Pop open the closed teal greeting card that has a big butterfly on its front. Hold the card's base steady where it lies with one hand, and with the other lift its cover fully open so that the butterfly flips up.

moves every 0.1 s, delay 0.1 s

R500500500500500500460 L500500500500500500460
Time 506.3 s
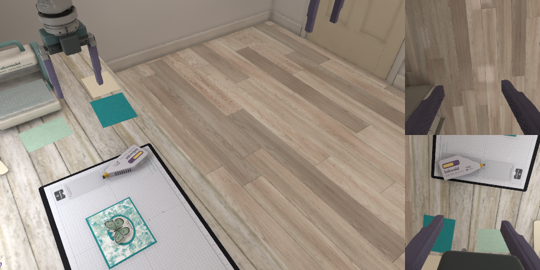C543 R433612407500600500417500444080e383553431 L576594448500600500583500555080e560534501

R500499499500500500460 L497499498500499501460
R500498496499500499460 L493499495500497502460
R500495493498500499460 L488498491500495504460
R500494491497500498460 L483497489500493506460
R501492488496500498460 L478495485499491508460
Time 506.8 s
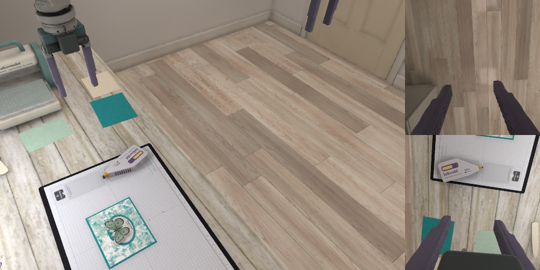C543 R433610404502600497417500444051e382552431 L571593445495600500579504561049e559535498

R501491486496500497460 L473495481499488509460
R502489483495500497460 L468494477499487511460
R501488482495500497467 L465493475499485512500
R501487481495500497500 L464492475499485512500
R501487481495500496500 L464492475499485512500
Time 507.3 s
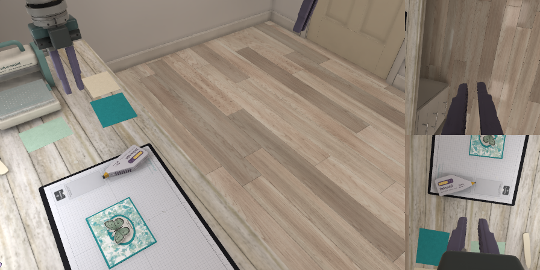C543 R433604396507599489417500444006e381549429 L555590434477597495560519578004e555536490

R501486481494500496500 L463493473499485513500
R501487481494500496500 L464493473499484513500
R501487481494500497500 L465492474499484513500
R501487481494500497500 L465492474499485513500
R501487481494500496500 L464492473499485513500
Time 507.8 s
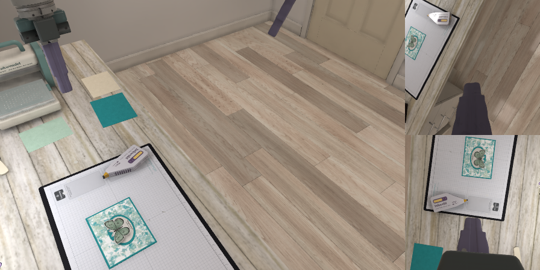C543 R434597386513597479417499444000e379546428 L536586420458589485531530590000e550539483

R501487481495500496500 L464491473499485512500e491505491
R500487481495501497500 L465491473499484512500e492505492
R501486480494501497500 L465491472499484512500
R501486481494500496500 L465492473499484513500
R501487481494500496500 L466491473499485513500
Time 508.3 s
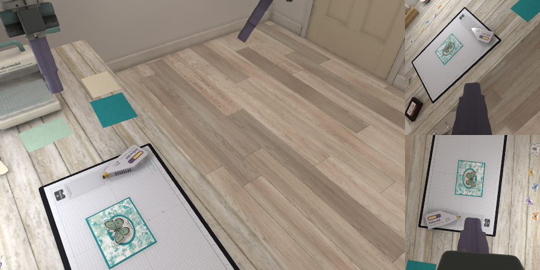C543 R434590376519593469416499445000e379544427 L517582406446578470497534594000e545543479

R501487481494500496500 L467491473499485513500
R501487481494500497500 L466491473498485512500
R501487481494500497500 L466492473498485512500
R501486481494500497500 L467491473499484513500
R501486481494500496500 L467491472499484513500
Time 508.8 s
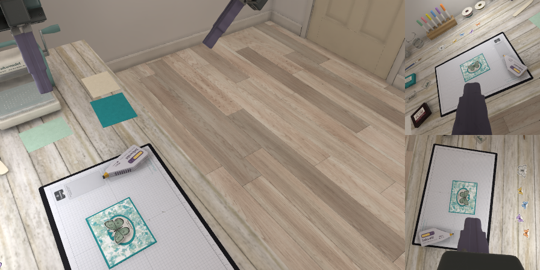C543 R434583366524588460416498445000e379543425 L500577392440565453465531588000e537548475

R501486481495500496500 L467491473499484512500
R501487482495500496500 L467491473499485512500
R501486481494500497500 L467491473499485513500
R501486481494500497500 L468491472499484513500
R501486481494500496500 L468492473499484512500
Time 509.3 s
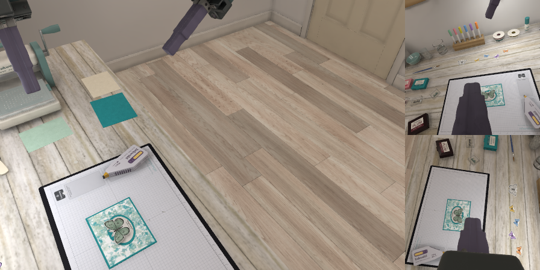C543 R435576356530582452416498445000e380542423 L482573378442551436436520574000e525552471

R501487482494500496500 L470492474499485511500e475502491
R501488483495501497500 L471492476499486511500e475500491
R501489485496500497500 L476493479499488510500
R500490488496500498500 L480495483499490508500
R500493491497500498500 L484496486500491506500
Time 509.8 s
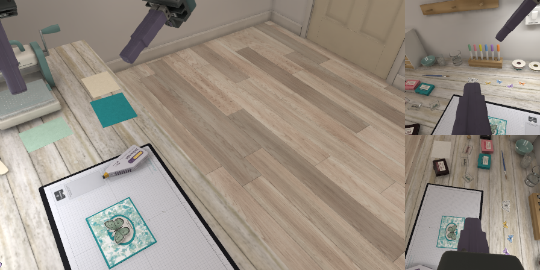C543 R435570348534576445416498445000e381541422 L468569366450540423418507557000e512552466

R501495493498500499500 L488497490500493505500
R501497495498500499500 L493498494e494496497
hold
hold
L500501500
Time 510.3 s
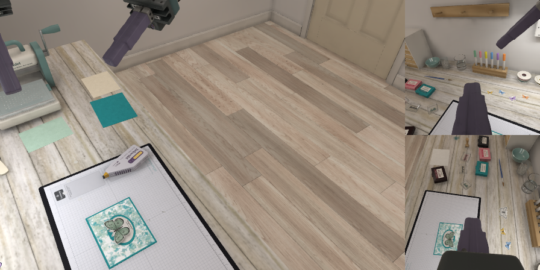C543 R435568346535574443416498446000e381541421 L465568364453538420414503552000e508551465

hold
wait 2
R500503500 L500502500
R500507500e501508500 L500506500e500507500
R500511500e501513499 L500511500e500513500
R500514500e500516499 L500515500e500517500
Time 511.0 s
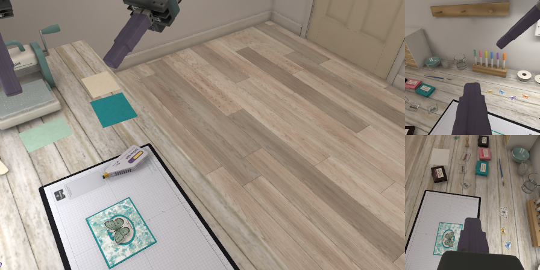C543 R435571346535574443416498446000e381544421 L465570364453538420414503552000e508553465

R500518500e500519500 L500518500e500519500
R500523500e500522501 L500523500e500522501
R500527500e500524501 L500527500500499500500e500523501
R500527500e500524501 L500527500e500523501
R500524501e500523500 L500523500e500522500
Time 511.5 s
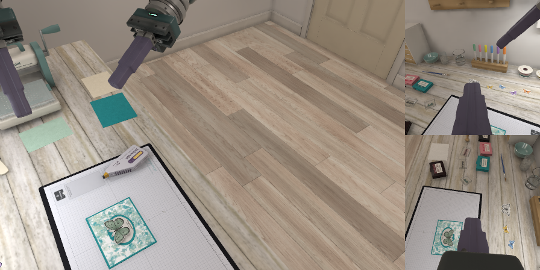C543 R435582346535574443416498446000e381556422 L465581364454538420414503551000e508564465

R500522500e500522500 L500522500e500522500
R500522500e500522500 L500522500e500522500
R500521500e500521500 L500521500e500522500
R500521500e500521500 L500521500e500522500
R500522500e500522500 L500522500e500522500
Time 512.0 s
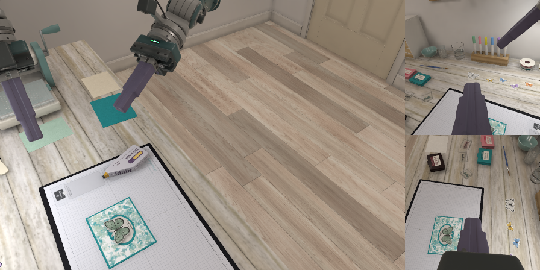C543 R435594346535574443416498446000e381567422 L465593364454538420414503551000e508576465

R500521500e500521500 L500521500e500521500
R500522500e500522500 L500522500e500521500
R500521500e500521500 L500521500e500521500
R500520500e500521500 L500521500e500521500
R500521500e500521500 L500521500e500521500
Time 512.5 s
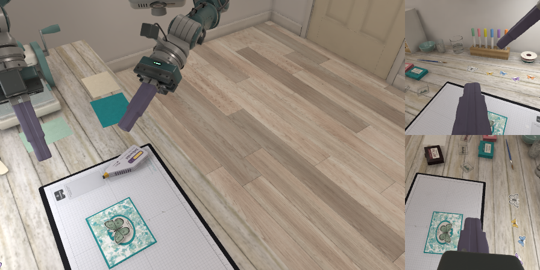C543 R435605346535574443416498446000e381578422 L465604364454538420414503551000e508587465

R500521500e500521500 L500521500e500521500
R500520501e500521500 L500520500e500521500
R500520500e500521500 L500521500e500521500
R500521500e500521499 L500520500e500521500
R500521500e500521500 L500521500e500521500
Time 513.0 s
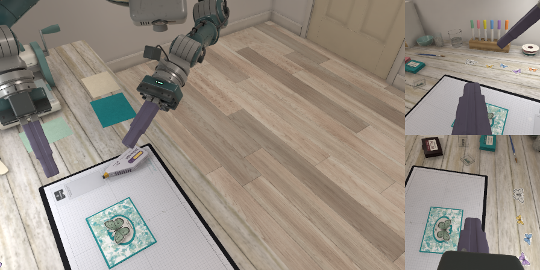C543 R435616346535574443416498446000e381589422 L465616364454538420414503551000e508598465

R500521500e500521500 L500521500e500521500
R500521500e500521500 L500521500e500521500
R500522500e500521500 L500521500e500521500
R500520500e500520500 L500520500e500521500
R499521500e500521500 L500521500e500521500
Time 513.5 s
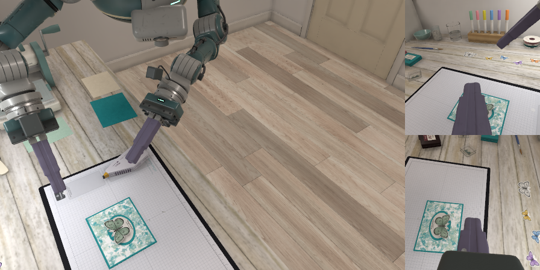C543 R435627346535574443416498446000e381600422 L465626364454538420414503551000e508609465

R500521500e500522500 L500521500e500521500
R500521500e500521500 L500521500e500521500
R500520500e500521499 L500520500e500521500
R500518500e500520499 L500518500e500521499
R500513500e500516498 L500513500e501518499
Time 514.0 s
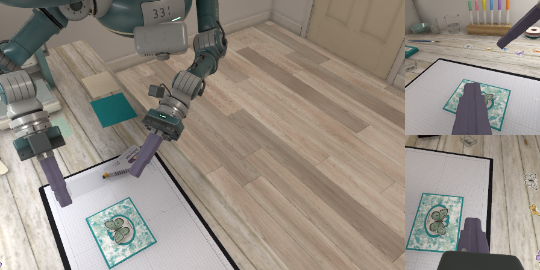C543 R435638346535574443416498446000e381611422 L465637364454538420414503551000e508620465

R500509500e500510498 L500509499e501512499
Re500505499 Le500505500
hold
hold
hold
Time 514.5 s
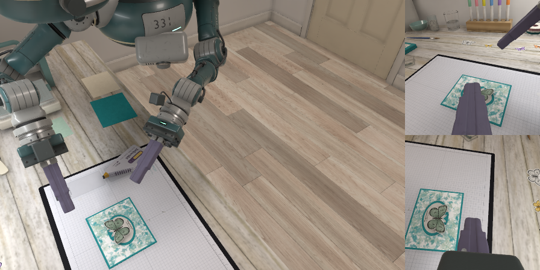C543 R435641346535574443416498446000e381614421 L465640363454538420414503551000e508623465

hold
R500504500 L500504501
R500511500e500510500 L500511500e500510501
R500519500e500519500 L500519500e500519500
R500525501e500524500 L500525500e500524500
R500528500e500525501 L500528500e500524501
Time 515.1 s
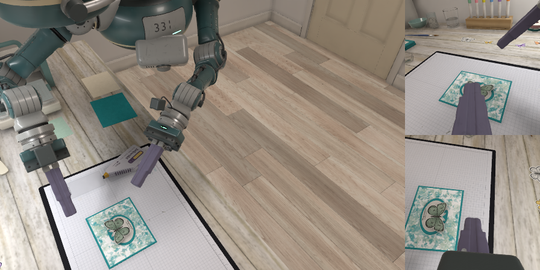C543 R435646346535574443416498446000e381621422 L465646363454538420414503551000e508630465

R500526500e501524501 L500526500e500523501
R500524500e501523500 L500523500e500522500
R500519500e500520499 L500519500e500521500
R500513500e500516498 L500513500e501519499
L500505500
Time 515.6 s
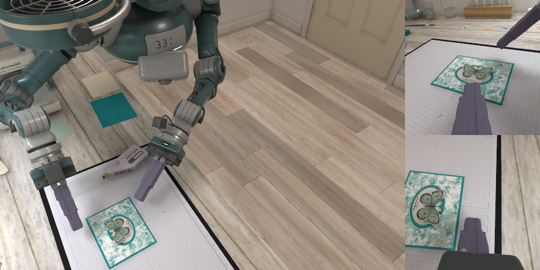C543 R435659346535574443416498446000e381632422 L465658364454538420414503551000e508641465

hold
hold
hold
hold
R500502500 L501503500
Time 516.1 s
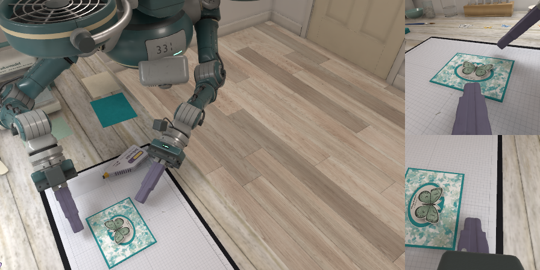C543 R435659346535574443416498446000e381632421 L465658364454538420414503551000e508641465

R501503500 L501504500
R502504500501500500500 L502505500
R502503501 L502505500
R501502500
hold
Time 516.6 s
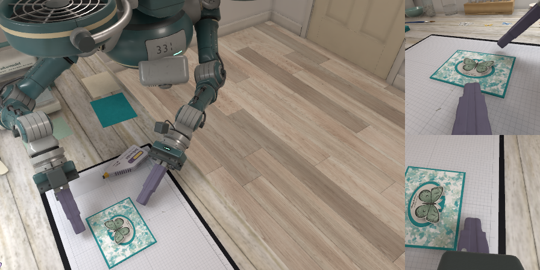C543 R436660346535575443416498446000e382633421 L465660363454538420414503551000e508642465

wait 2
R500501500 L500501500
R500502501 L500502501
R500503501 L500504501500501501500
R500504500 L500504500
R500504500 L500504499500500500500
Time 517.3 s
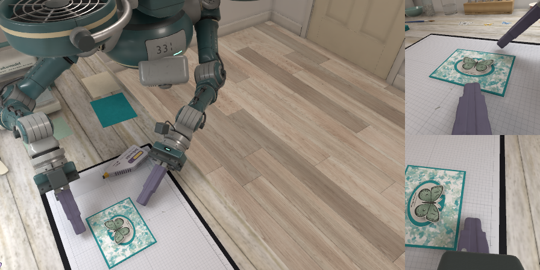C543 R436661346535574443416498446000e382633422 L465662364453537420414503552000e508642465

R500504500 L500503500
R500504500 L500504500
R500504500 L500504500
R500500500 L500500500
R500499500
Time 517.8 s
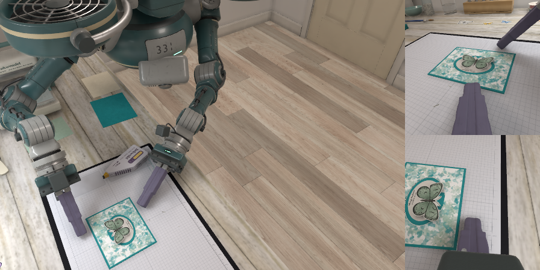C543 R436663346535574443416498446000e382634422 L465663364453537420414503551000e508642465

hold
hold
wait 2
R501500500 L498500499
R503501501 L497500499500499499500
R503502502 L498502499
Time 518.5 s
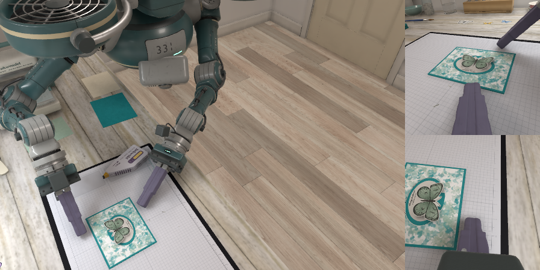C543 R436663346535575443416498446000e382634422 L465662363453537420414503551000e507642465

R503502502 L499504499500500500500
R504501502500500500500 L500505500e503497498
R505502503 L500505500e504497498
R504502503 L499505500e502498498
R504502504
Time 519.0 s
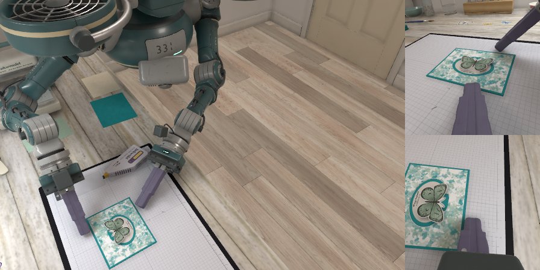C543 R438663347535574443416498446000e382635422 L464663363454536419414503551000e508641465

R504502504
L499505499
hold
R502502502
hold
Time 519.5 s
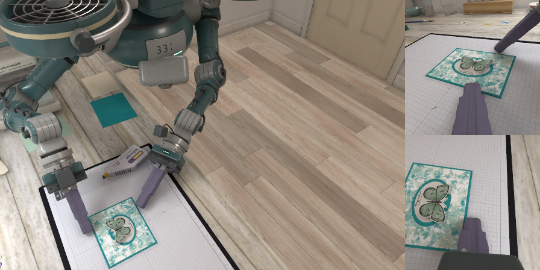C543 R439663347535574442416497446000e383635422 L464663363454536419414503551000e508641465

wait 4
R502502503
R503502503
hold
hold
L499506501
L499507501
hold
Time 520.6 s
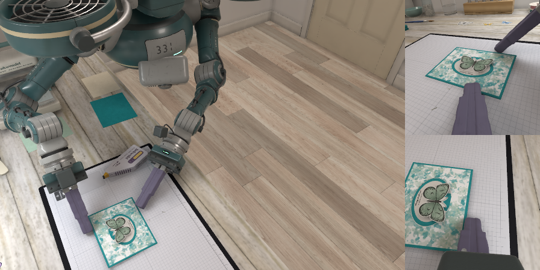C543 R439663347534574442416497446000e383635422 L464663363454536419414503551000e508641465

hold
L498503500
L497499500
L497497499
L498495500
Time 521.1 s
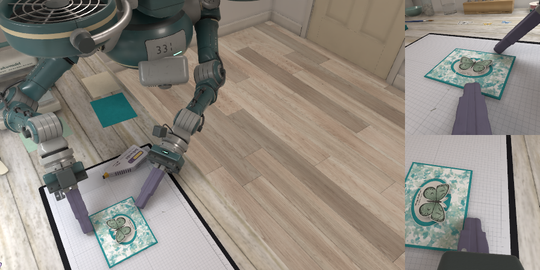C543 R439663348535574442416497446000e383635422 L464662362454537420414503551000e508640464

L500492500
L501490501
L501487500
L500486500
L498484500
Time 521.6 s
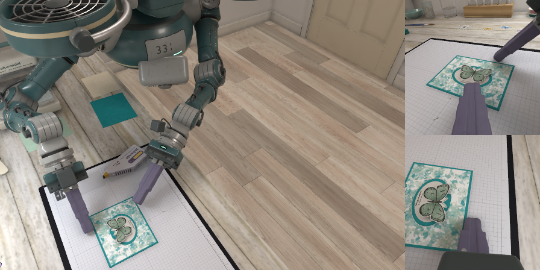C543 R439663348535574443416498446000e383635422 L463656362454537420414503551000e508639463

L497485499
L497487498e501492495
L497490498e502492495
Le502495497
L499498501
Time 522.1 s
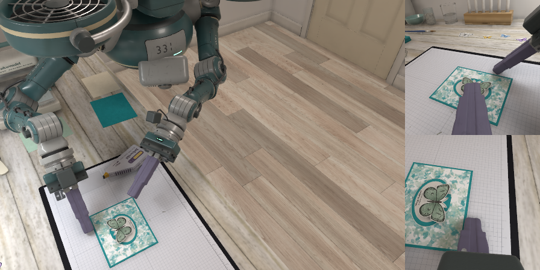C543 R439663348535574443416498446000e383635422 L462650361454537420414503551000e508636461

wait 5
L501501501
hold
L501501501
hold
hold
L505503503499500500500
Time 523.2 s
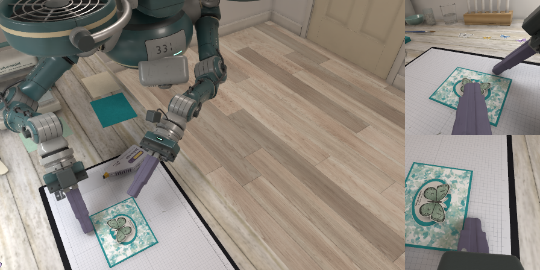C543 R439663348535574443416498446000e383635422 L462650361454537420414503551000e509636461

L510507505
L513512506499500501500
L512515506498500501500
L508518505498500501500
L504519503
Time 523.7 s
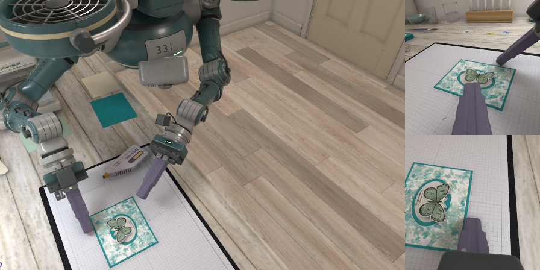C543 R439663348535574443416498446000e383635422 L467656364453534419414504551000e512641465

L500517500499501501500
L499513500
L499509500500500500500
L500506500
L500506500
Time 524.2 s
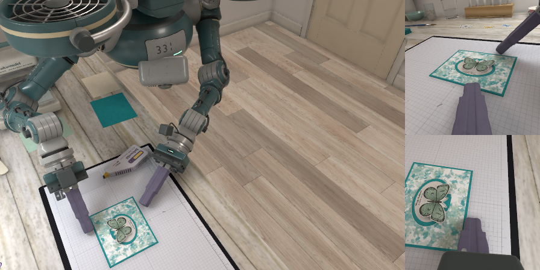C543 R439663348535574443416498446000e383635422 L467662364453534419414503551000e511642466

L500507500
L500508501
R502502502 L500508501
R503502503 L499508500
R504502503
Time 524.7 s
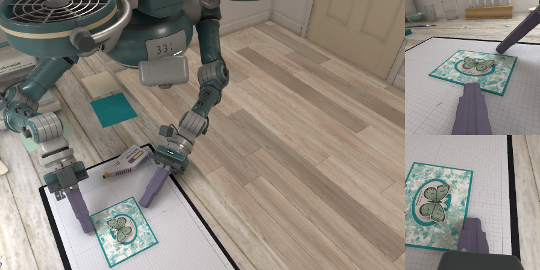C543 R440663348535574443416497446000e383635422 L466663363452532418414503551000e511642466

R503502503
hold
R502502502
hold
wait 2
L497500500
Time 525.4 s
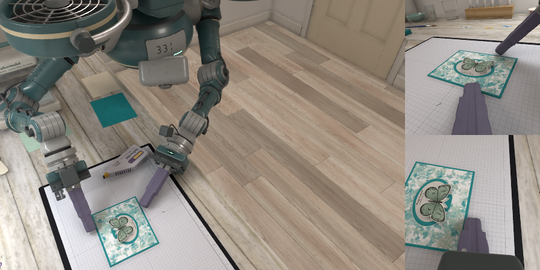C543 R440663348534574442416497446000e383635421 L466663363452532418414503551000e511643466

L496491499
L495483499
L495478499
L495479499
L497482498e502492495
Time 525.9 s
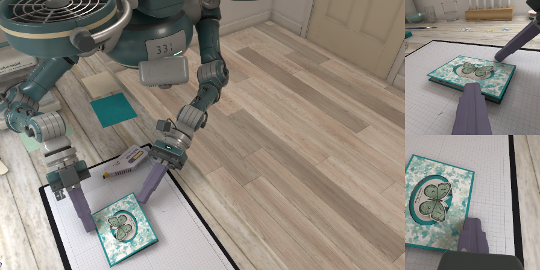C543 R441663349535574443416498446000e383635421 L465656363453534419414503551000e510641464

L497485498
L498490499
L498494500
hold
hold
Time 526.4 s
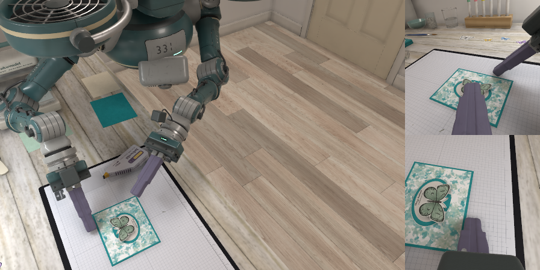C543 R441663349535574443416498446000e383635421 L463650362453534419414503551000e510638463

hold
L505504502
L509508503
L512512504
L511515503
L509518502
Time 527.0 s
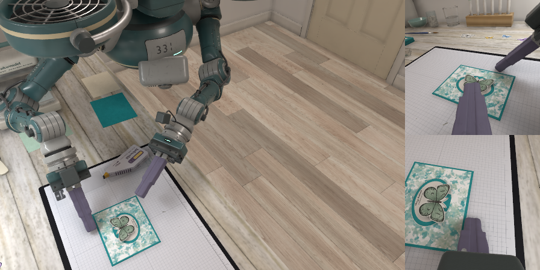C543 R441663349535574443416498446000e383635421 L467653363453534419414503551000e513640465

L504519501
L501517501
L500513501
L499510500
L499506500
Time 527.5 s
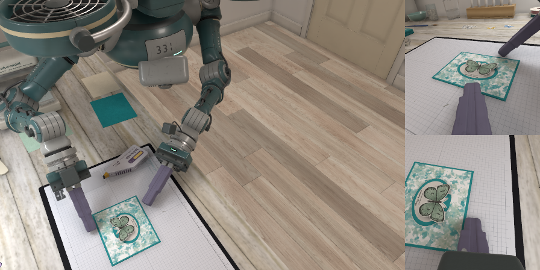C543 R441663349535574443416498446000e383635421 L468662363453533419414503551000e512642466

L499506500
L500507500
R501502502 L500508501
R502502502 L499508500
R503502502
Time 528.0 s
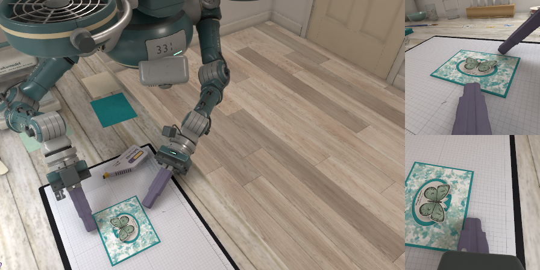C543 R441663349535574443416498446000e383635421 L468663363452532418414503551000e511642466

R503502503
hold
hold
L499502500
L499496501
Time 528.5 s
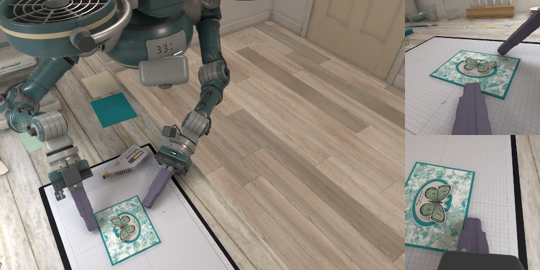C543 R441663349535574442416497446000e383636421 L468663363452532418414503551000e511642466

L498490500
L498485500
L498484499e503494497
L497485499e503493496
L497485499
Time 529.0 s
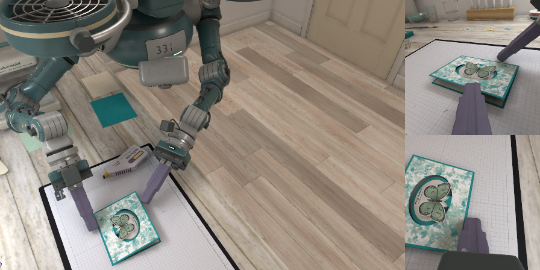C543 R441663349535574443416497446000e383636421 L467657363453534419414503551000e512640464

L495486499
L496488498
L496490498
hold
hold
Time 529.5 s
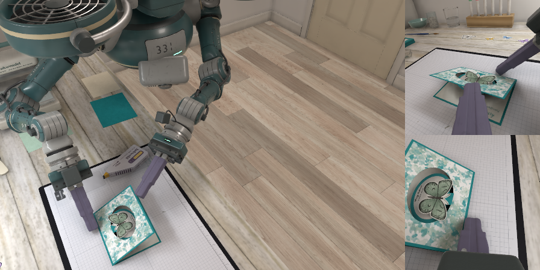C543 R441663349535574443416497446000e383636421 L465650362453534419414503551000e511638463

hold
R497500503 L503500502
R494497505 L506500504
R490494509500501500500 L509501506
R487493513 L510502507
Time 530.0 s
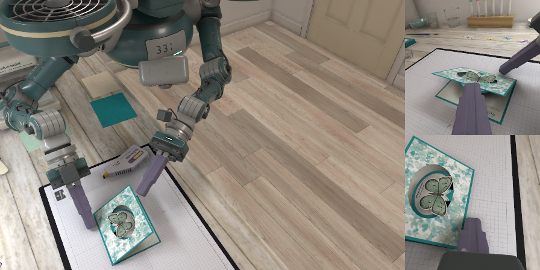C543 R439662351535574443416498446000e381635423 L468650363453534419414503551000e513639464

R486494521500501500500 L510506506
R488496526500501500500 L508512504
R494497525 L504516502
R501499521500502500500 L501518500
R510500518 L497516498
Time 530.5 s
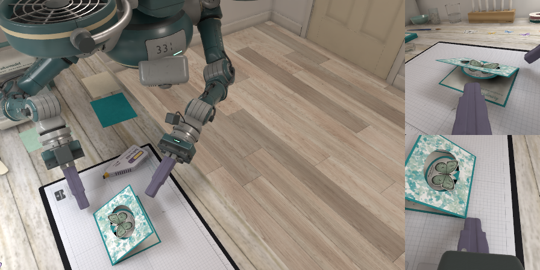C543 R435660363534574442415498448000e377637432 L471656365453534419414503551000e515642466

R517501518 L494514496
R522501518 L491511495
R524501518501501500500 L489508494
R525502515 L490505494
R525503511500501500500 L493502496
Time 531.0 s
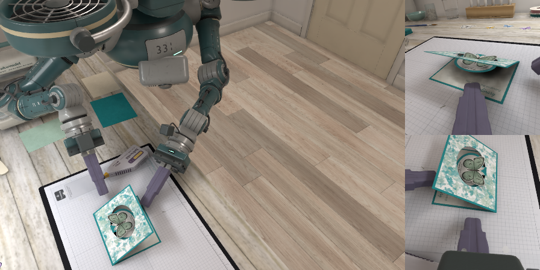C543 R446660372532574442414498450000e380638427 L466662362453534419414503551000e510641465

R525504508 L497502498
R523504505500501500500 L500504499
R518503503 L500504500
R513502501 L499503500
R506501501
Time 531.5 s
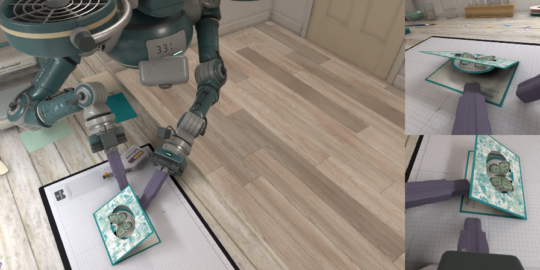C543 R457662374531574441413497451000e389641421 L465663362453533418414503551000e509640464

hold
R500500500
hold
hold
R503500493
R506500487
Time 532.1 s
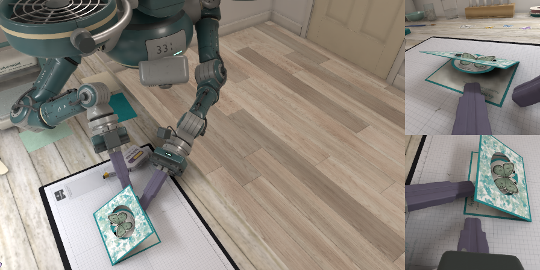C543 R458662373531574441413498451000e390642421 L465663362453533418414503551000e509640464

R506499486 L500504500
R503497489
R499493493
R495488495
R490484495
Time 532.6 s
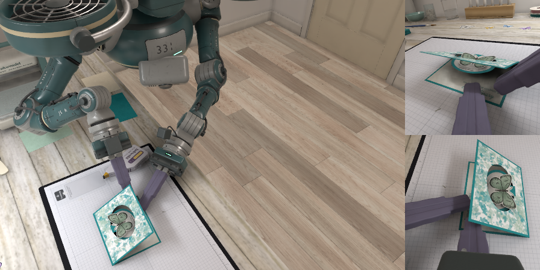C543 R458659368531574441413498451000e393641418 L465663362452533418414503551000e509640464

R487482493
R486482492
R484483490
R482485490
R482488490
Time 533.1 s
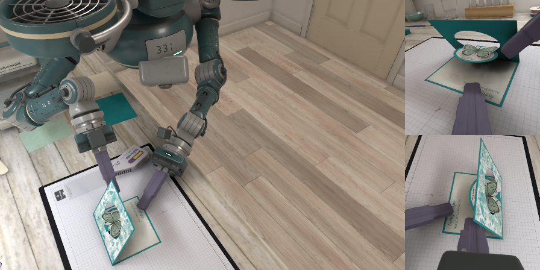C543 R451650364531574441413498451000e388635417 L465663361452533418414503551000e509640464

R482491490
R482494490500501500500
R485497491
R487498492
R489500494
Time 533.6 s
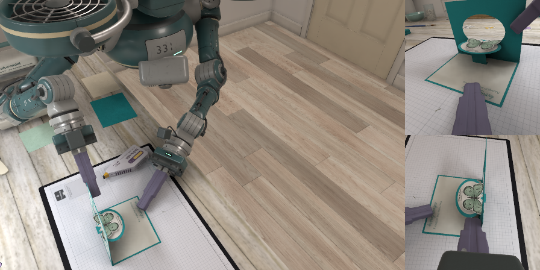C543 R442647359531574441413498451000e383632419 L465663361452533418414503551000e509640464

R491500495
R494500497
hold
hold
hold
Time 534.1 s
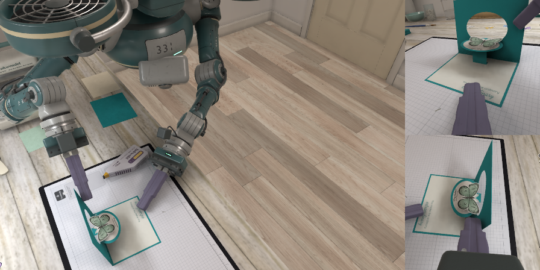C543 R440647357531574441413498451000e382632420 L465663361452533418414503551000e509640464

R503501503503500501500
R504502506506500503500 L500503501
R502505510511500506500 L500500501
R499508514515500508500 L501495503
R496510517517500509500 L505488509e513506506
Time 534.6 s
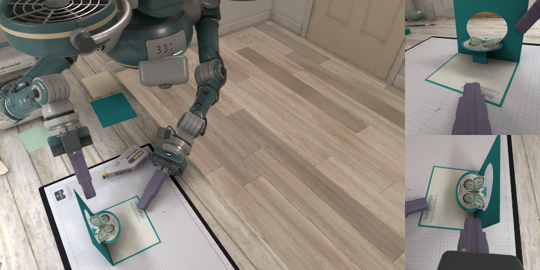C543 R441649361525584452413498451000e385628415 L465662362453533419414503551000e509641464

R493510519517500509540e509489488 L509483516500500500540
R493511518516499509540e506488491 L513480523500500500540e516517517
R492510515515500509540e506489492 L515477527500500500540e510519520
R493508512513500507540e506491493 L515479526500500500540e505517519
R495506509510500505540e504493495 L513483522500500500540e501513514
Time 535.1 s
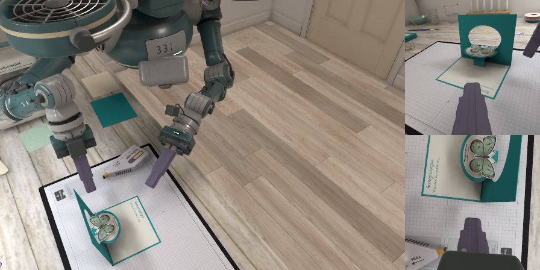C543 R437654370512597477413499451005e389622410 L472651373453534418414503551006e516649473

R496505506507500504540e502495497 L509488516500500500540e499509510
R498503503504500502540e502496498 L505492509500500500540e498505505
R499501501502500501540 L502496504500500500540e499502502
R500500500501500500540 L500499501500501500540e499501500
R500500500500500500539 L500500500500501500538
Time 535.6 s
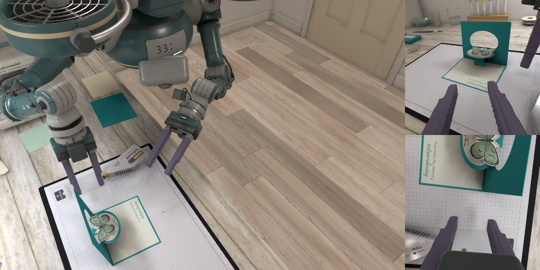C543 R436656371508599485413500451050e390621409 L475648378453534419414504551051e515651475

L500500500500500500500
hold
hold
hold
hold
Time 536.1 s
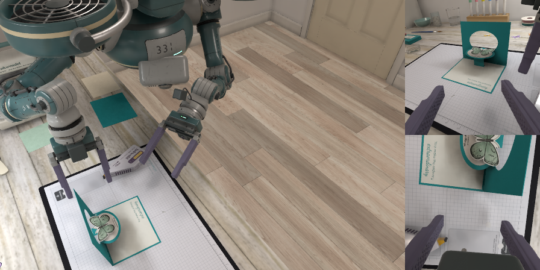C543 R436656371508598485413499451080e390621409 L475648378453534419414504551080e515651475

hold
hold
hold
hold
hold
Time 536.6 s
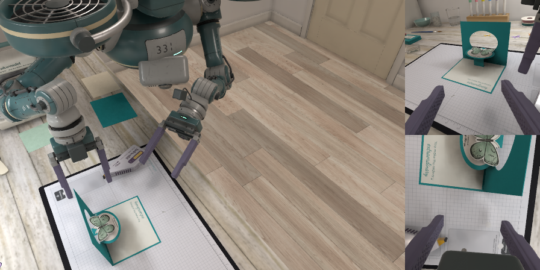C543 R436656371508598485413499451080e390621409 L475648378453534419414504551080e515651475

hold
hold
hold
hold
hold
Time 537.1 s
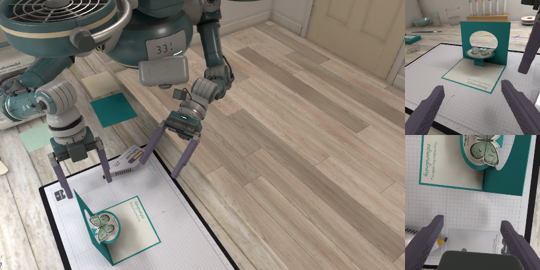C543 R436656371508598485413499451080e390621409 L475648378453534419414504551080e515651475

done
